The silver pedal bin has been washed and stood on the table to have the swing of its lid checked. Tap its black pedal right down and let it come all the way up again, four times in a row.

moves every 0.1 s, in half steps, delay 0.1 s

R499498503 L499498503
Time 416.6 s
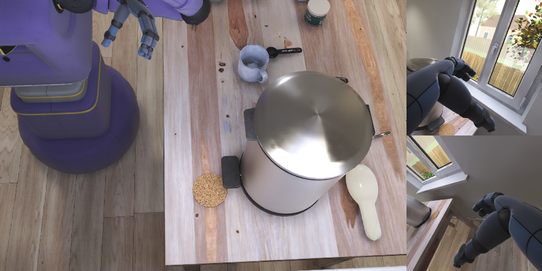C566 R336711361586543527515531406083t517489604i526592607m507592607e240735390 L461669373469541414415530544083t517511604i526408607m507408607e495718442

Lt509494502i500497499m500497499
Lt536472499i500489497m500489497
Lt550446486i500473488m500473488
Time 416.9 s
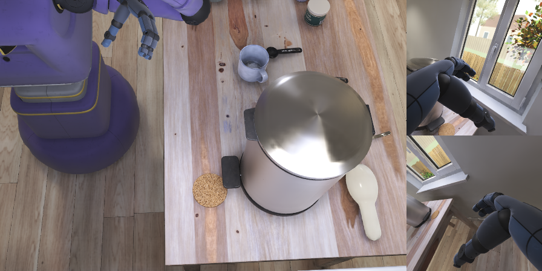C566 R336711361586543527515531406083t517489604i526592607m507592607e240735390 L461669373469541414415529544083t522508605i526407606m507407606e495718442

Lt539427469i500473486m500473486
Lt502425459i500479486m500479486
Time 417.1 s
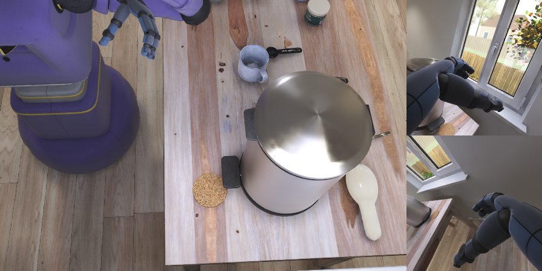C566 R336711361586543528515531406083t517489604i526592607m507592607e240735390 L461669373469541414415529544071t561476600i526390600m507390600e495718442

Lt483449470i500489491m500489491
Lt483476486i500494494m500494494
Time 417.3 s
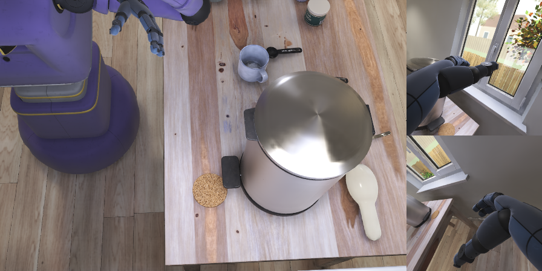C566 R336711361586543528515531406083t517489604i526592607m507592607e240735390 L461669373469541414415529544035t567428572i526377592m507377592e495718442

Lt491493497i500499500m500499500
Lt495498500i500519515m500519515
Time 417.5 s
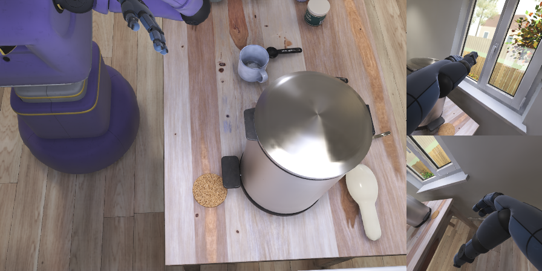C566 R336711361586543528515531406083t517489604i526592607m507592607e240735390 L461669373469541414415529544025t555415565i526374588m507374588e495718442

Lt495501503i500553525m500553525
Lt493501502i500570519m500570519
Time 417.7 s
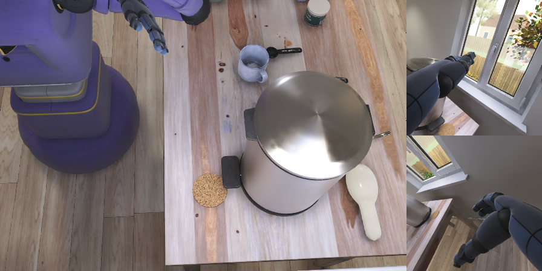C566 R336711361586543528515531406083t517489604i526592607m507592607e240735390 L461669373469541414415529544014t552413565i526384598m507384598e495718442

Lt494501501i500559505m500559505
Lt497501500
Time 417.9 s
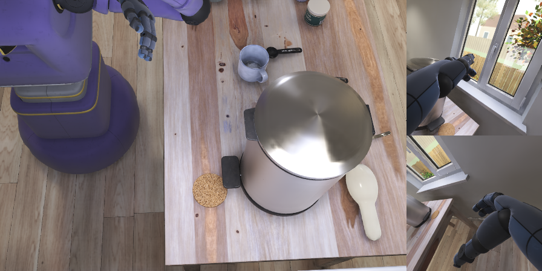C566 R336711361586543528515531406083t517489604i526592607m507592607e240735390 L461669373469541414415529544000t548414567i526431614m507431614e495718442

Lt498501499
Lt500501500i500510496m500510496
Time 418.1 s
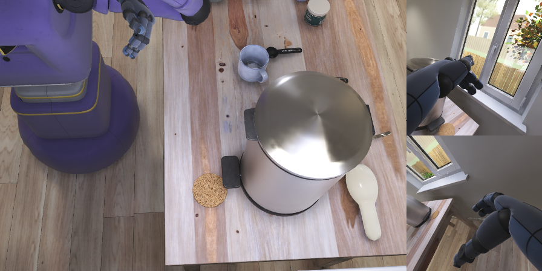C566 R336711361586543528515531406083t517489604i526592607m507592607e240735390 L461669373469541414415529544000t546415567i526451610m507451610e495718442

Lt499501500
L503508498502498496500
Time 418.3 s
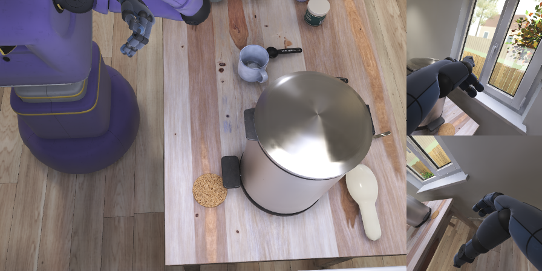C566 R336711361586543528515531406083t517489604i526592607m507592607e240735390 L461669373469541414415529544000t545415567i526456608m507456608e495718442

L513524490508494493500
L524546478514490489500
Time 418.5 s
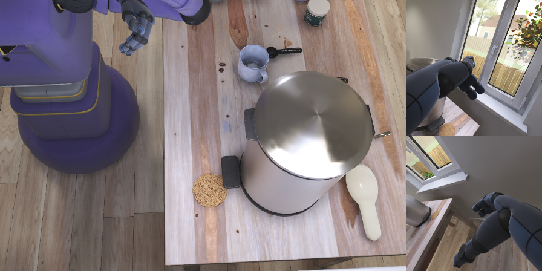C566 R336711361586543528515531406083t517489604i526592607m507592607e240735390 L462671372471543415415530544000t545416567i526459607m507459607e495720442

L537566468520488483500
L543578462524486481500
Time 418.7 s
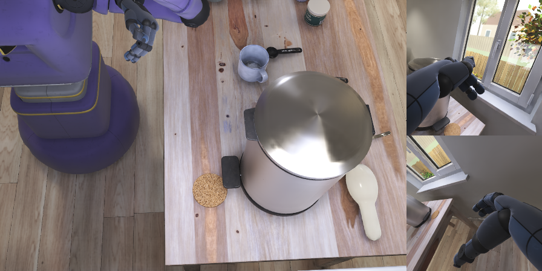C566 R336711361586543528515531406083t517489604i526592607m507592607e240735390 L465677369477550416415532542000t544416567i526459607m507459607e494724441

L543580462524484481500
L542580461524482481500
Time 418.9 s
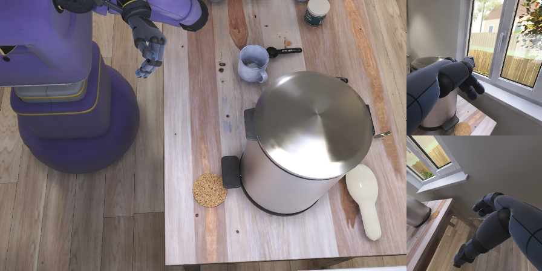C566 R336711361586543528515531406083t517489604i526592607m507592607e240735390 L470686364485559420415534541000t544416567i526459607m507459607e494728442

L542580461524484481500
L542580461524484481500
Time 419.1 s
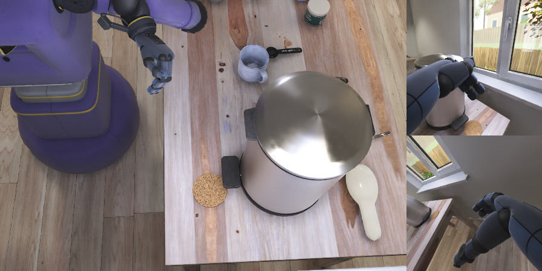C566 R336711361586543528515531406083t517489604i526592607m507592607e240735390 L475696360495566425415536538000t544416567i526459607m507459607e493729443

L543580460524484481500e506478510
L543578460523484479500e510462508
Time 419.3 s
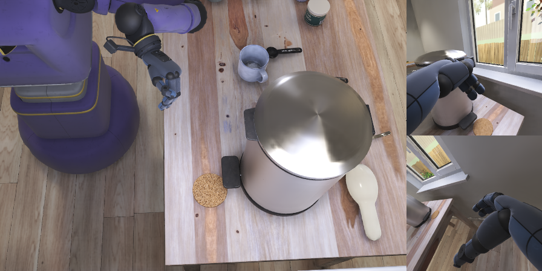C566 R336711361586543527515531406083t517489604i526592607m507592607e240735390 L480705355504573432416539537000t544416567i526459607m507459607e494727445

L543578462523484479500e511446503
L536568471520486483500e510434494
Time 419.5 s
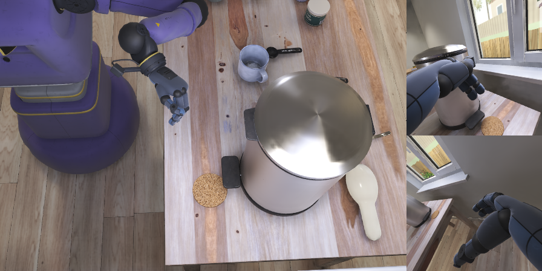C566 R336711361586543527515531406083t517489604i526592607m507592607e240735390 L486714350514578439417542535000t544416567i526459607m507459607e495722445

L528552481516490488500e508426490
L526540484513492490500e505398490
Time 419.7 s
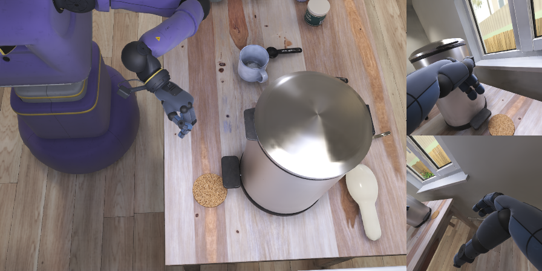C566 R336711361586543527515531406083t517489604i526592607m507592607e240735390 L489722347521581446417544535000t544416567i526459607m507459607e496715444

L525536487511490491500e498364485
L528544488512490488500e481358458
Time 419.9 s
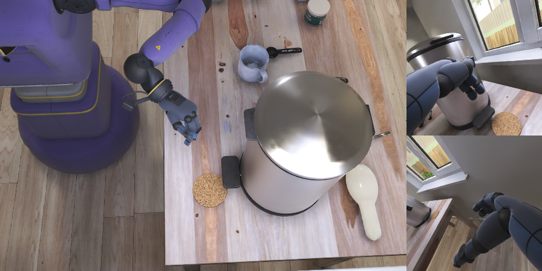C566 R336711361586543527515531406083t517489604i526592607m507592607e240735390 L492727345526583451418546534000t544416567i526459607m507459607e496701443

L534558482517488485500e467372431
L536566478520486483500e459406410
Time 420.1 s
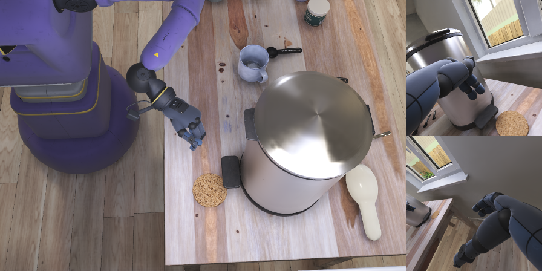C566 R336711361586543527515531406083t517489604i526592607m507592607e240735390 L496733343532584457419548533000t544416567i526459607m507459607e493687436

L532560483522486482500e459452401
L526552489520486483500
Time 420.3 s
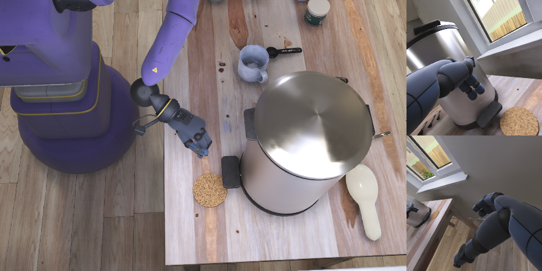C566 R336711361586543527515531406083t517489604i526592607m507592607e240735390 L500741341540585466420551533000t544416567i526459607m507459607e488681426

L517538494516490488500
L511524498511494491500
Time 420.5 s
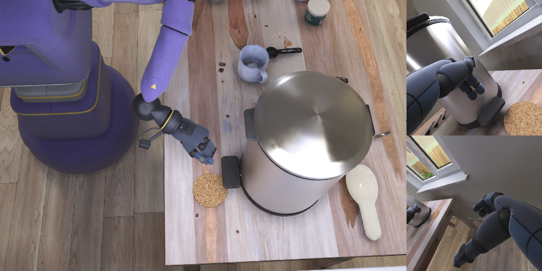C566 R336711361586543527515531406083t517489604i526592607m507592607e240735390 L503747340547585474422553533000t544416567i526459607m507459607e486681419

L505508501506496494500
L501498502502498499500
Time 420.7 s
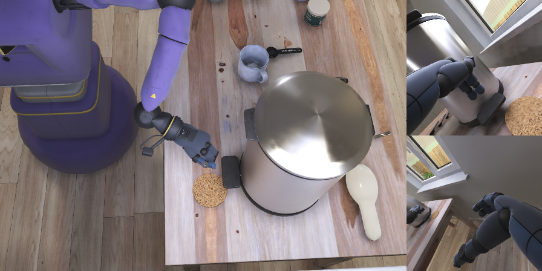C566 R336711361586543527515531406083t517489604i526592607m507592607e240735390 L504749340549584478423554533000t544416567i526459607m507459607e485681417

L499494503
hold
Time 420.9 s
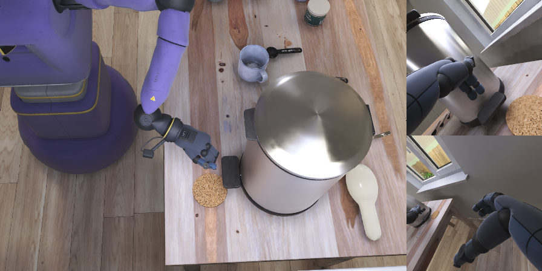C566 R336711361586543527515531406083t517489604i526592607m507592607e240735390 L505749340550584479423554533000t544416567i526459607m507459607e485681417

L507500503
L524510502
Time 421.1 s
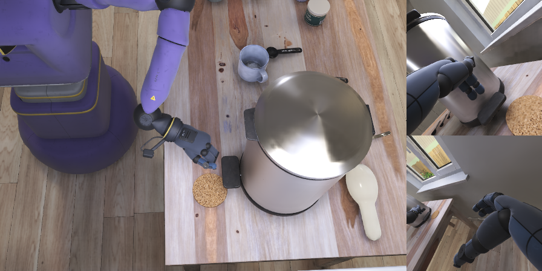C566 R336711361586543527515531406083t517489604i526592607m507592607e240735390 L505749340549584479422554533000t544416567i526459607m507459607e485681417

L540522501
L548532501
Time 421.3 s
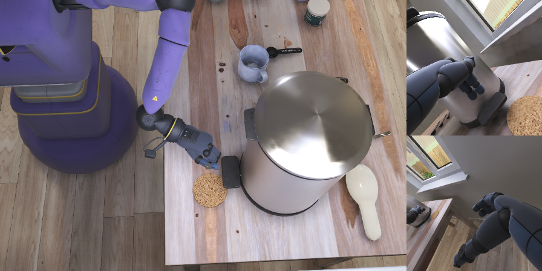C566 R336711361586543527515531406083t517489604i526592607m507592607e240735390 L508751340549584479422554533000t544416567i526459607m507459607e486683417

L543540502
L529546501
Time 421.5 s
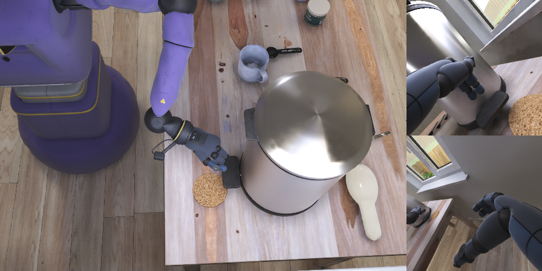C566 R336711361586543528515531406083t517489604i526592607m507592607e240735390 L514756340549584479422554533000t544416567i526459607m507459607e486686416

L516546500
L505540501
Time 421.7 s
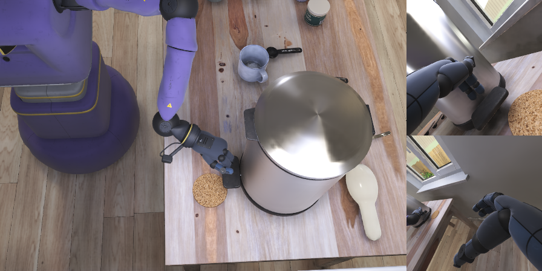C566 R336711361586543527515531406083t517489604i526592607m507592607e240735390 L517761340549584479422554533000t544416567i526459607m507459607e486689414

L499536503e490516471
L498534501
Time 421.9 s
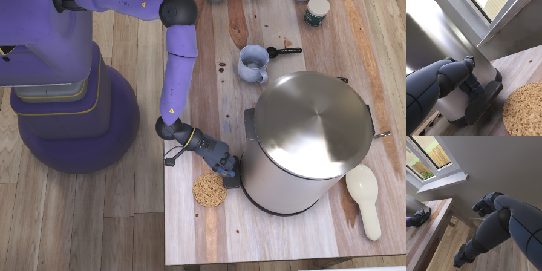C566 R336711361586543527515531406083t517489604i526592607m507592607e240735390 L517766340549584479422554533000t544416567i526459607m507459607e485691412

L497540502
L499552503
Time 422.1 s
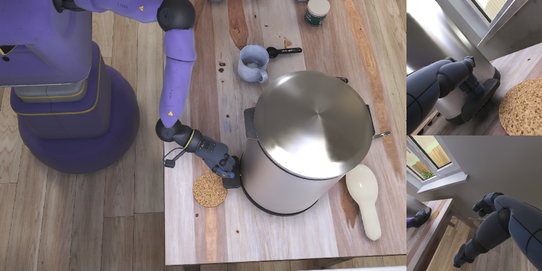C566 R335711362586543527515531406083t517489604i526592607m507592607e240735390 L517767340551583478423555532000t544416567i526458607m507458607e485692410

L501556502
L503552501503502505500
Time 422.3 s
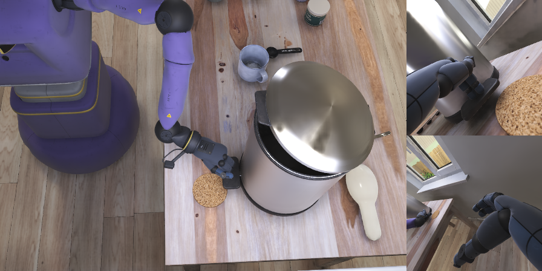C566 R335711361586542527515531406083t517489604i526592607m507592607e240735390 L517770340552583478423556532000t544416567i526457607m507457607e484694408

L503544501i500503499m500503500
L501532502
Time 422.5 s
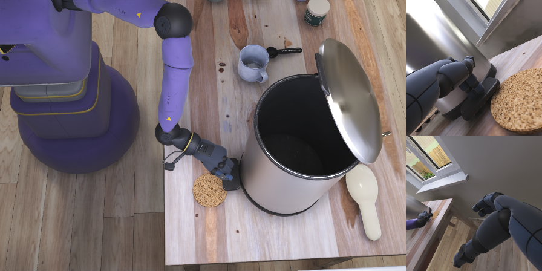C566 R335711361586542528515531406083t517489604i526592607m507592607e240735390 L517773339552583479424556532000t544416567i526457607m507457607e484695407

Lm500503500
Lm500504499
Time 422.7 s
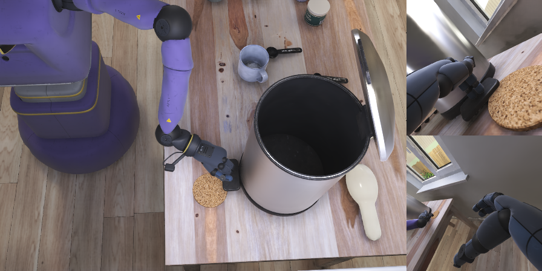C566 R335711361586542527515531406083t517489604i526592607m507592607e240735390 L517773339552583479424556532000t544416567i526457607m507457607e483695407

Li500503499
L502522503m500505499
L502506503
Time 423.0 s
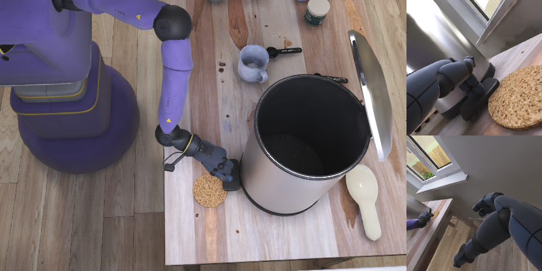C566 R335711361586543527515531406083t517489604i526592607m507592607e240735390 L517773339552583479424556532000t544416567i526457607m507457607e484695407

L502490503m500506499
L502474503m500507498
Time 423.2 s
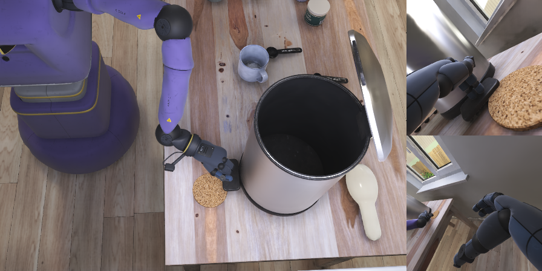C566 R336711361586543528515531406083t517489604i526592607m507592607e240735390 L517773339551584479423555533000t544416567i526458607m507458607e484694409

L500460504
L499456505
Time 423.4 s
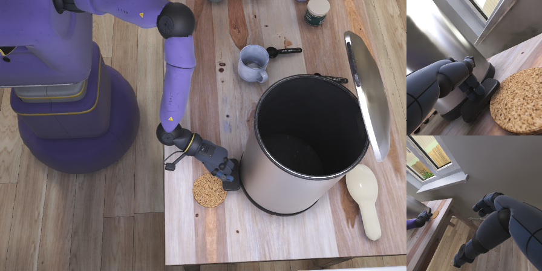C566 R336711361586543528515531406083t517489604i526592607m507592607e240735390 L517770339550584479423554533000t544416567i526461606m507461606e485692411

L498464504e499478510
R498498501 L499474503m500499500
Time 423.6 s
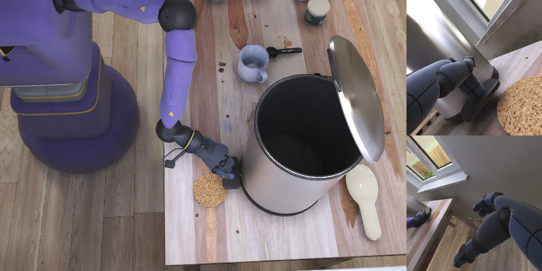C566 R336711361586543528515531406083t517489604i526592607m507592607e240735390 L517766340549584479422554533000t544416567i526461606m507461606e486690413

L498482501
L499490503m500498501
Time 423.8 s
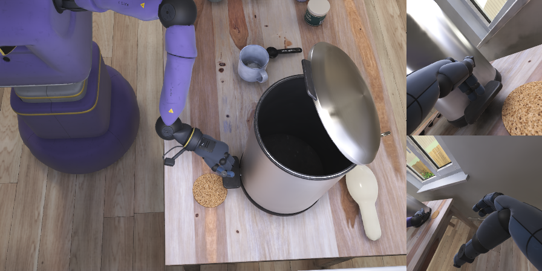C566 R336711361586543528515531406083t517489604i526592607m507592607e240735390 L517763339549584479422554533000t544416567i526461606m507461606e486689414

L499496503
L499504503
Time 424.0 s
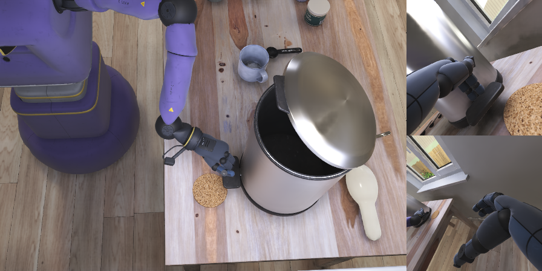C566 R336711361586543528515531406083t517489604i526592607m507592607e240735390 L517763339549584479422554533000t544416567i526460606m507460606e486689414

L498512501
L498520501
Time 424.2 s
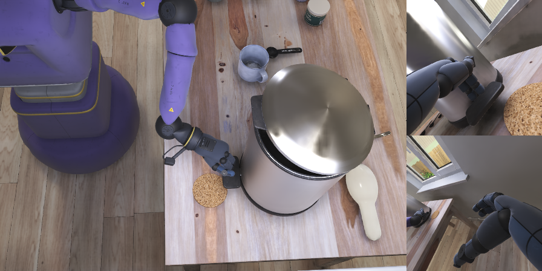C566 R336711361586543527515531406083t517489604i526592607m507592607e240735390 L517764340549584479422554533000t544416567i526460607m507460607e486690413

L499528503
L498534501
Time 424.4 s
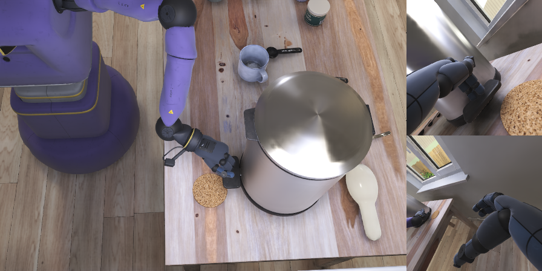C566 R336711361586543527515531406083t517489604i526592607m507592607e240735390 L517766339550584479423554533000t544416567i526460606m507460606e485691412

L499548503
L501554502i500501500m500501500
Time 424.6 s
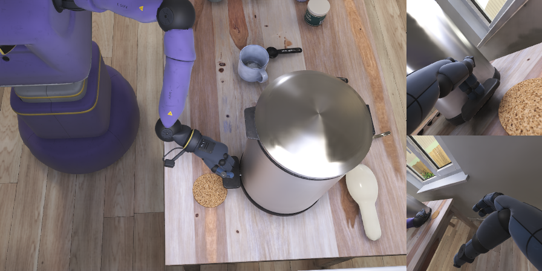C566 R335710362586543527515531406083t517489604i526592607m507592607e240735390 L517768340551583478423556532000t544416567i526458607m507458607e485693410

L503552501
L504546502i500502500m500502500
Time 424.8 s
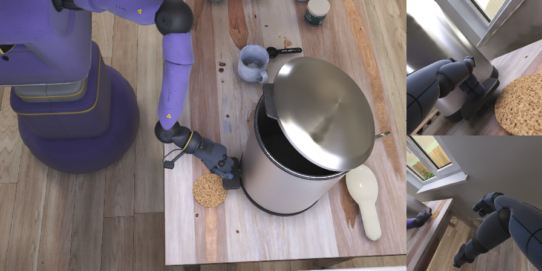C566 R335711361586542527515531406083t517489604i526592607m507592607e240735390 L517771340552583479424556532000t544416567i526458607m507458607e484694408

L504538502m500503499
hold
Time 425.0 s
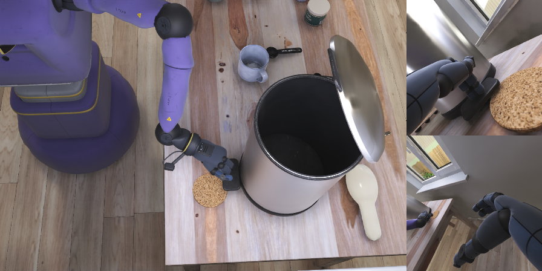C566 R335711361586543527515531406083t517489604i526592607m507592607e240735390 L517773339552583479424556532000t544416567i526458607m507458607e484695408

L501520502
L502506503m500503499
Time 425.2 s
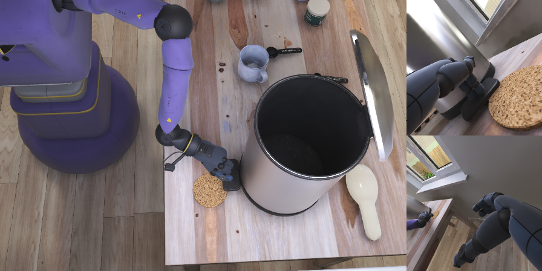C566 R335711361586542527515531406083t517489604i526592607m507592607e240735390 L517773339552583479424556532000t544416567i526458607m507458607e484695407

L502492503
L502476503m500504499
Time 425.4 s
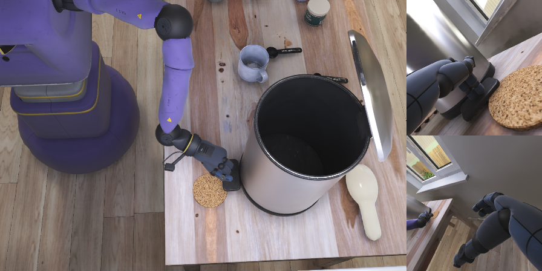C566 R336711361586543528515531406083t517489604i526592607m507592607e240735390 L517773339550584479423554533000t544416567i526459607m507459607e484694409

L500460504
L498456504e500480512
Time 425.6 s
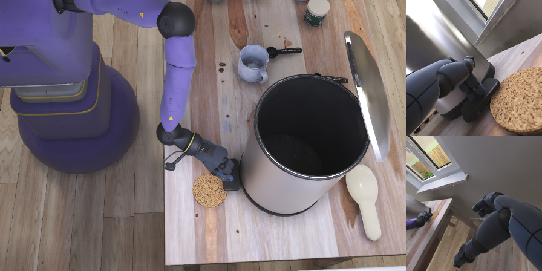C566 R336711361586543528515531406083t517489604i526592607m507592607e240735390 L517770339550584479423554533000t544416567i526460607m507460607e486692411

L499464503i500499500e499482505
L498474501m500500499
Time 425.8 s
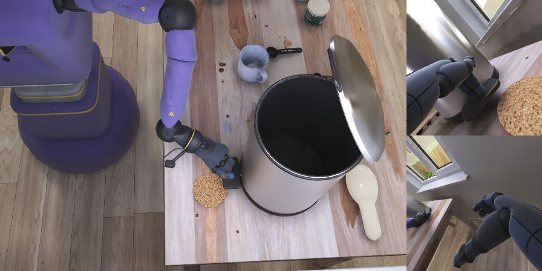C566 R336711361586543528515531406083t517489604i526592607m507592607e240734390 L517766339549584479422554533000t544416567i526461607m507461607e486690413

L499482503m500499500
hold
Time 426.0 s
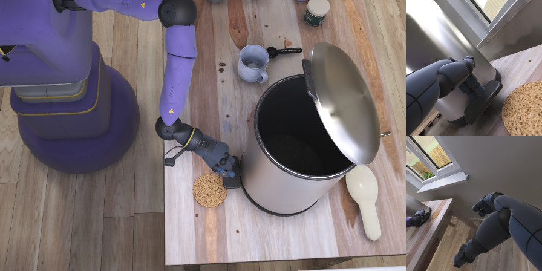C566 R336711361586543528515531406083t517489604i526592607m507592607e240734391 L517763339549584479422554533000t544416567i526461606m507461606e486689414

L499498503
L499504503
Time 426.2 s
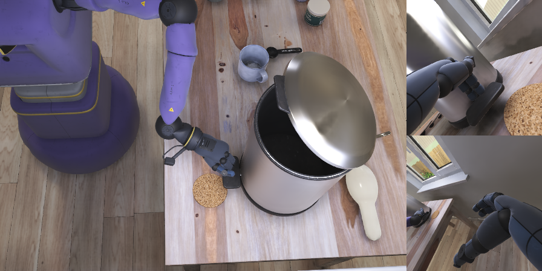C566 R336711361586543528515531406083t517489604i526592607m507592607e240734391 L517763339549584479422554533000t544416567i526460607m507460607e486689414

L498512501
L498520501
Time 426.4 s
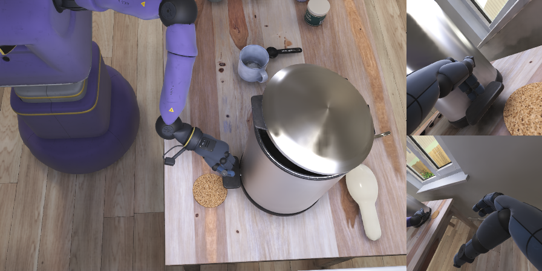C566 R336711361586543528515531406083t517489604i526592607m507592607e240734391 L517764340549584479422554533000t544416567i526460607m507460607e486690413

L498526501
L498534501
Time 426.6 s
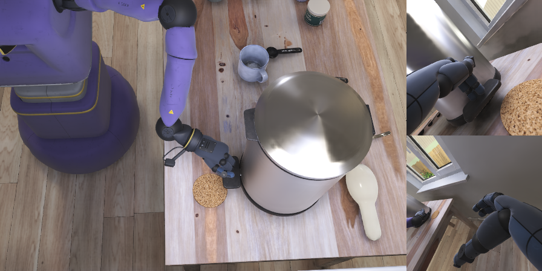C566 R336711361586543527515531406083t517489604i526592607m507592607e240734391 L517766339550584479423554533000t544416567i526460606m507460606e485691412

L499548503
L501554502
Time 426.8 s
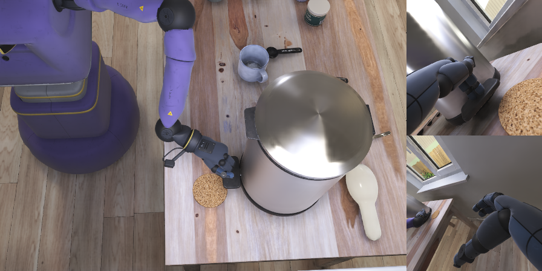C566 R335710362586543527515531406083t517489604i526592607m507592607e240734391 L517768339551583478423556532000t544416567i526458607m507458607e485693410

L504552502
L504546502i500502500
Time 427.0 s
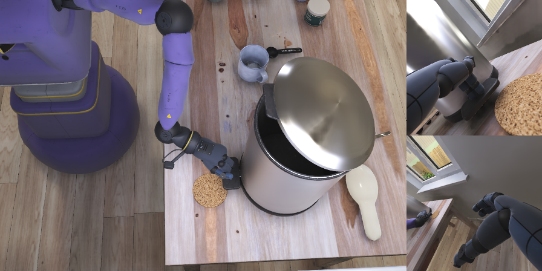C566 R335711361586542527515531406083t517489604i526592607m507592607e240735391 L517771339552583479424556532000t544416567i526458607m507458607e484694408

L504538502m500503500
hold
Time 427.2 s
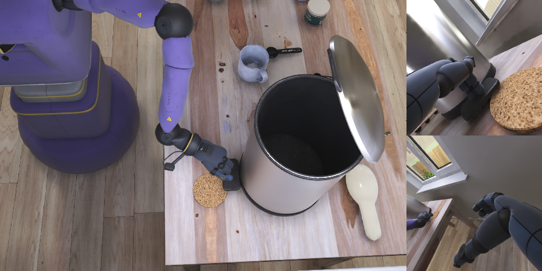C566 R335711361586543527515531406083t517489604i526592607m507592607e240735391 L517773339552583479424556532000t544416567i526458607m507458607e484695408

L502520503
L502506503m500503499
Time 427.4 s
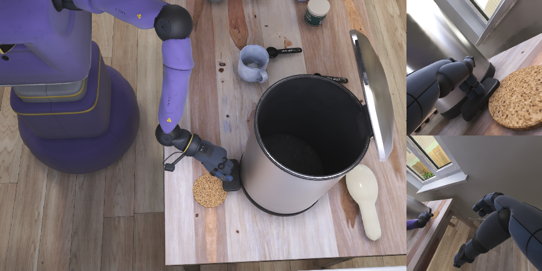C566 R335711361586542527515531406083t517489604i526592607m507592607e240735391 L517773339552583479424556532000t544416567i526458607m507458607e484695408

L502492503
L502476503m500504499
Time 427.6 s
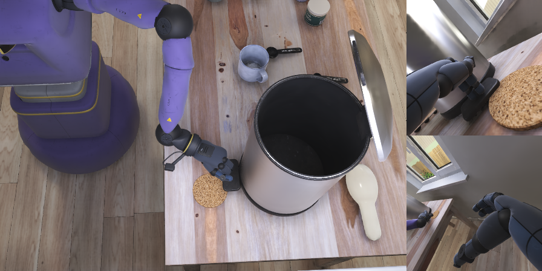C566 R336711361586543528515531406083t517489604i526592607m507592607e240735390 L517773339550584479423554533000t544416567i526459607m507459607e485694409

L500462504m500503499e504478514
Re500500500 L499456505e500476512
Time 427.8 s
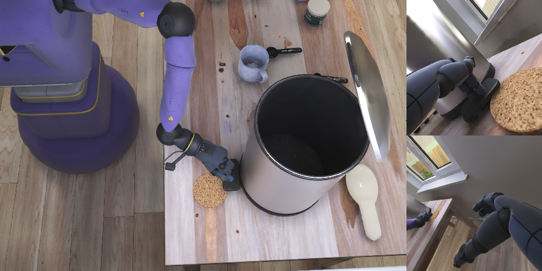C566 R336711361586543528515531406083t517489604i526592607m507592607e240734391 L517770339550584479423554533000t544416567i526460607m507460607e485692411

L499462503
L499474503m500500499
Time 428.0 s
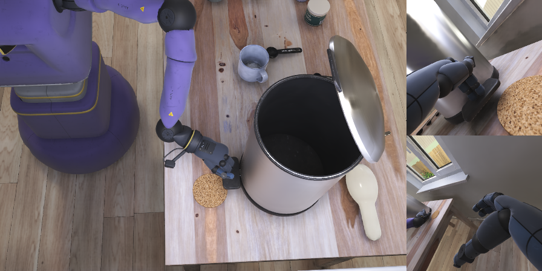C566 R336711361586543528515531406083t517489604i526592607m507592607e240734390 L517766340549584479422554533000t544416567i526461607m507461607e486690413

L499484503m500499500
L499490503
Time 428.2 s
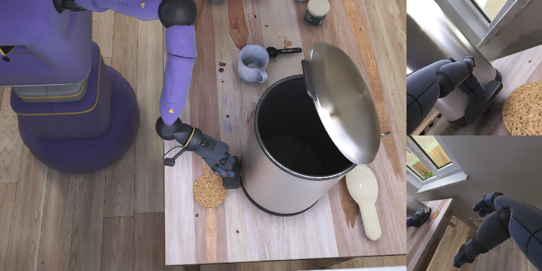C566 R336711361586543528515531406083t517489604i526592607m507592607e240734390 L517763339549584479422554533000t544416567i526460607m507460607e486689414

L498496501
L498504501
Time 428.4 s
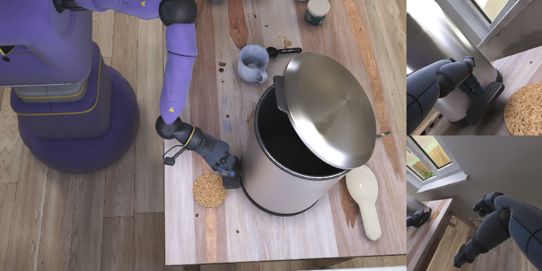C566 R336711361586543528515531406083t517489604i526592607m507592607e240734390 L517763340549584479422554533000t544416567i526460607m507460607e486689414

L498512501
L499520503
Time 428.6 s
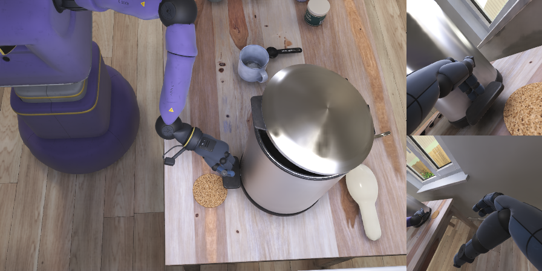C566 R336711361586543528515531406083t517489604i526592607m507592607e240734390 L517764339549584479422554533000t544416567i526460607m507460607e486690413

L499528503
L498534501
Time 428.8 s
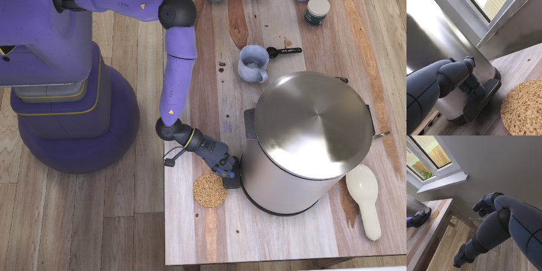C566 R336711361586543527515531406083t517489604i526592607m507592607e240734390 L517766339550584479423554533000t544416567i526460607m507460607e485691412

L499548503
L501554502
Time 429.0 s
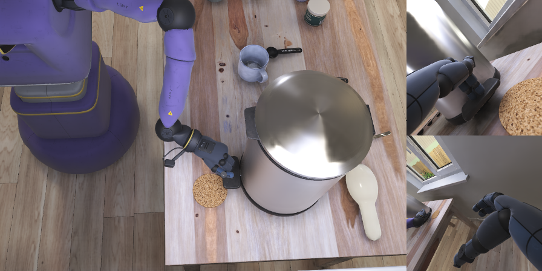C566 R335710362586543527515531406083t517489604i526592607m507592607e240734391 L517768340551583478423556532000t544416567i526458607m507458607e485693410

L503552501
L503546501i500502499
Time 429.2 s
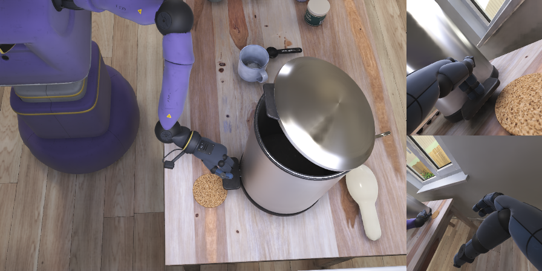C566 R335711361586543527515531406083t517489604i526592607m507592607e240735391 L517771340552583479424556532000t544416567i526458607m507458607e484694408

L503538501m500503499
hold
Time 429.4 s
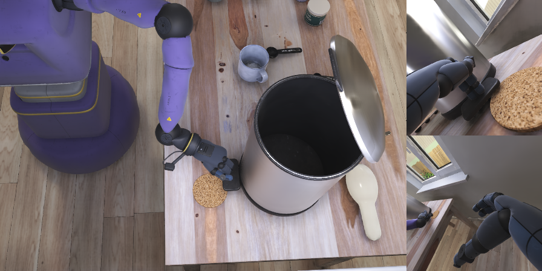C566 R335711361586543527515531406083t517489604i526592607m507592607e240735391 L517773339552583479424556532000t544416567i526458607m507458607e484695407

Li500501500
hold
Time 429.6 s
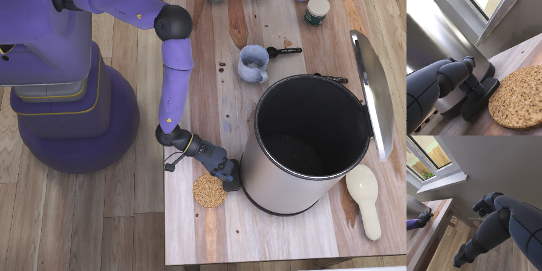C566 R335711361586542527515531406083t517489604i526592607m507592607e240735391 L517773339552583479424556532000t544416567i526458607m507458607e484695407

Lm500504499
hold
L502516503
L502504503
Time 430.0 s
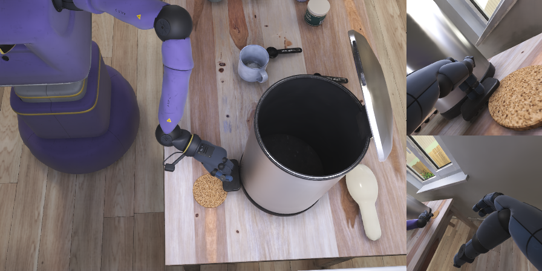C566 R335711361586543527515531406083t517489604i526592607m507592607e240735391 L517773339552583479424556533000t544416567i526458607m507458607e484695408

L502486503m500505499
L500466504
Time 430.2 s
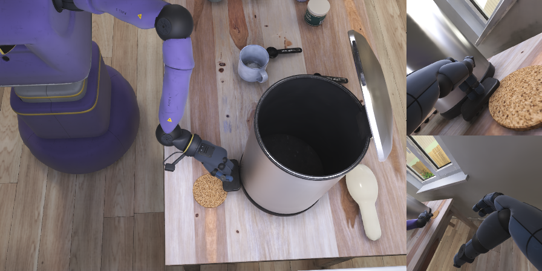C566 R336711361586543528515531406083t517489604i526592607m507592607e240735390 L517773339550584479423554533000t544416567i526459607m507459607e485694409

Re502500499 L497444507e506470522
L489436509
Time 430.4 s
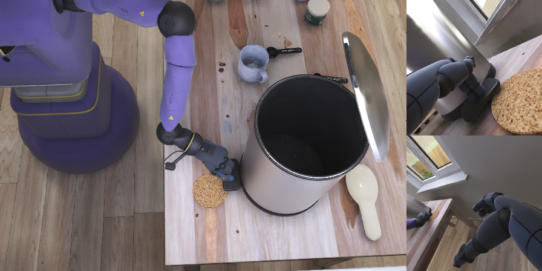C566 R336711361586543528515531406083t517489604i526592607m507592607e240734390 L517768339550584479423554533000t544416567i526461606m507461606e486691412

L475432513m500501500
L460432519m500499500
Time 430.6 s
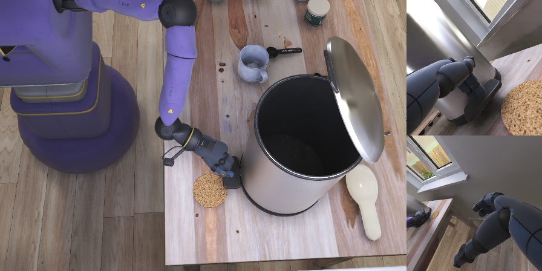C566 R336711361586543528515531406083t517489604i526592607m507592607e240734390 L515761340549584479423554533000t544416567i526461606m507461606e487687416

L446436526
L434444531e496470516
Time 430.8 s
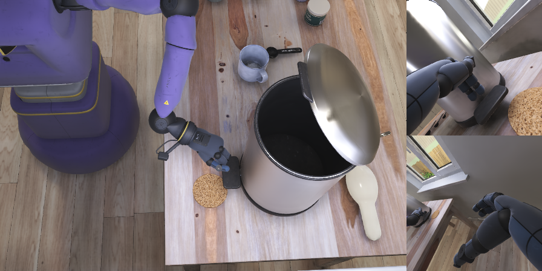C566 R336711361586543528515531406083t517489604i526592607m507592607e240734390 L510754342549584479423554533000t544416567i526460607m507460607e487684420

L437456527e492472507
L448468522e493482500
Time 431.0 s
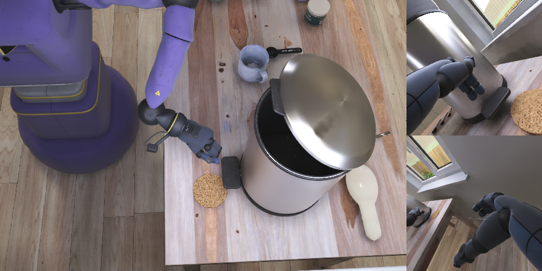C566 R336711361586543528515531406083t517489604i526592607m507592607e240735390 L503748345549584478423554533000t544416567i526460607m507460607e487681422

L467480515e493486497
hold
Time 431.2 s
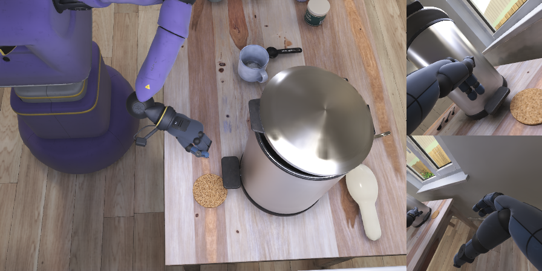C566 R336711361586543528515531406083t517489604i526592607m507592607e240735390 L498746348550584479423554533000t544416567i526460607m507460607e487680422

L498498504
hold
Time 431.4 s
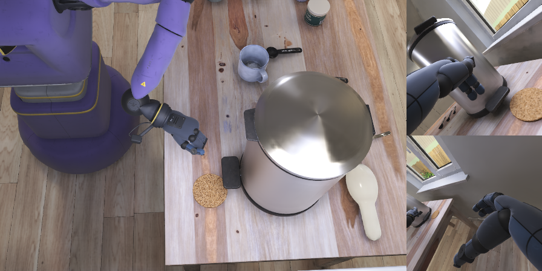C566 R336711361586543528515531406083t517489604i526592607m507592607e240735390 L497745348550584479423554533000t544416567i526460607m507460607e486679422

hold
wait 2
L499496503
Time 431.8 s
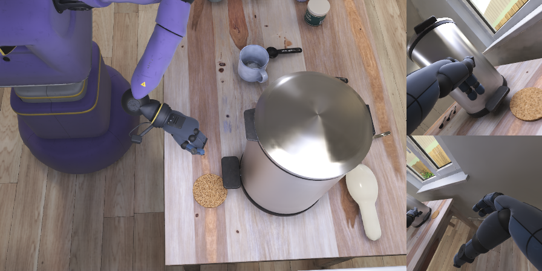C566 R336711361586543528515531406083t517489604i526592607m507592607e240735390 L497745348550584479423554533000t544416567i526460607m507460607e486679422

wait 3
Lt506505505i500496502m500496502
Lt515526521i500481504m500482504
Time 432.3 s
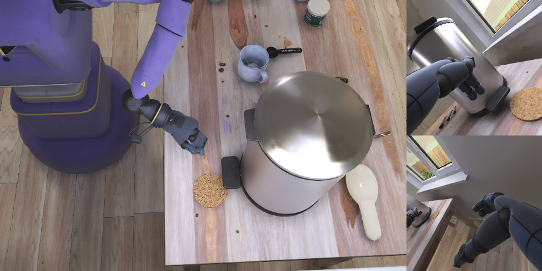C566 R336711361586543528515531406083t517489604i526592607m507592607e240735390 L497745348550584479423554533000t546417568i526459607m507459607e486679423

Lt503560537i500467504m500464504
Lt474576534i500460500m500458499
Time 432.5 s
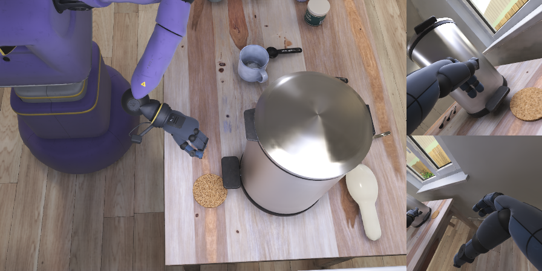C566 R336711361586543528515531406083t517489604i526592607m507592607e240735390 L497745348550584479423554533000t558439587i526442611m507442611e486679423

Lt464568519i500466496
Lt467544503
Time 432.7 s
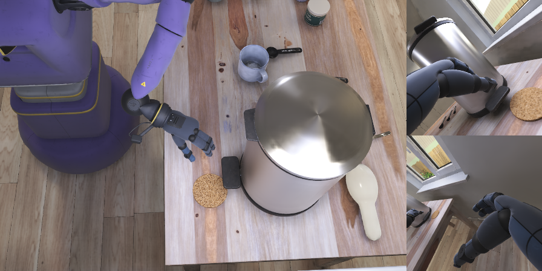C566 R336711361586543528515531406083t517489604i526592607m507592607e240735390 L497745348550584479423554533055t535488608i526417609m507417609e486679423

Lt484523496m500491497
Lt492511497
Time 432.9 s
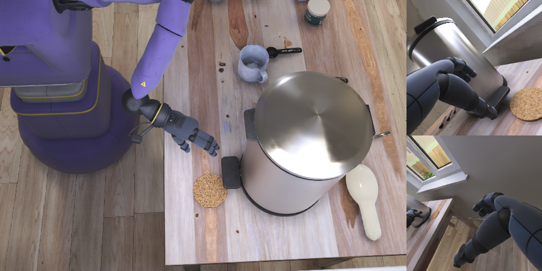C566 R336711361586543528515531406083t517489604i526592607m507592607e240735390 L497745348550584479423554533080t521506606i526410607m507410607e486679423

Lt496505498
hold
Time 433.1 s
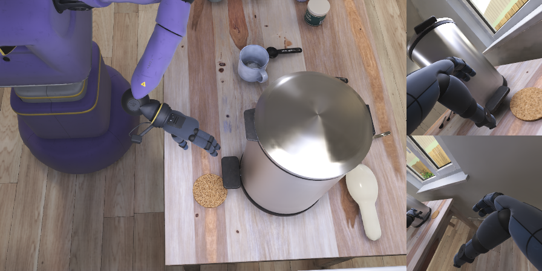C566 R336711361586543528515531406083t517489604i526592607m507592607e240735390 L497745348550584479423554533083t518510604i526408607m507408607e486679423

hold
hold
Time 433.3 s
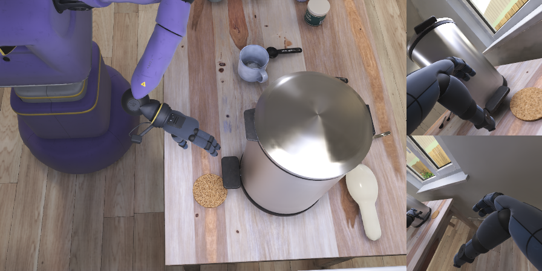C566 R336711361586543528515531406083t517489604i526592607m507592607e240735390 L497745348550584479423554533083t517511604i526408607m507408607e486679423

hold
hold
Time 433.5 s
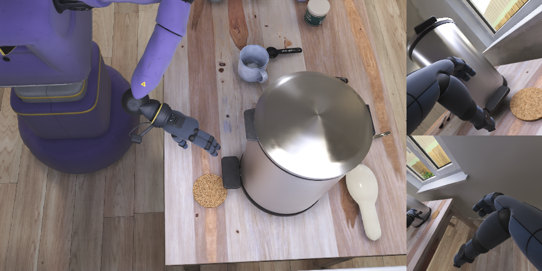C566 R336711361586543528515531406083t517489604i526592607m507592607e240735390 L497745348550584479423554533083t517511604i526408607m507408607e486679423

hold
hold
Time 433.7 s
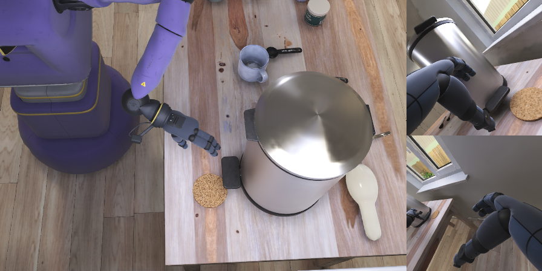C566 R336711361586543528515531406083t517489604i526592607m507592607e240735390 L497745348550584479423554533083t517511604i526408607m507408607e486679423

hold
hold
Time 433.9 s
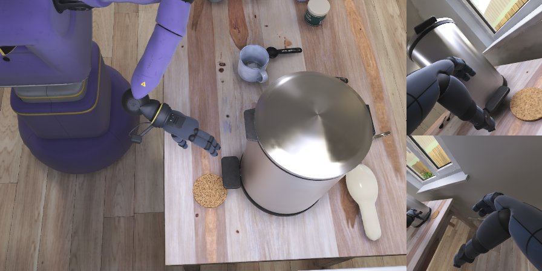C566 R336711361586543528515531406083t517489604i526592607m507592607e240735390 L497745348550584479423554533083t517511604i526408607m507408607e486679423

done
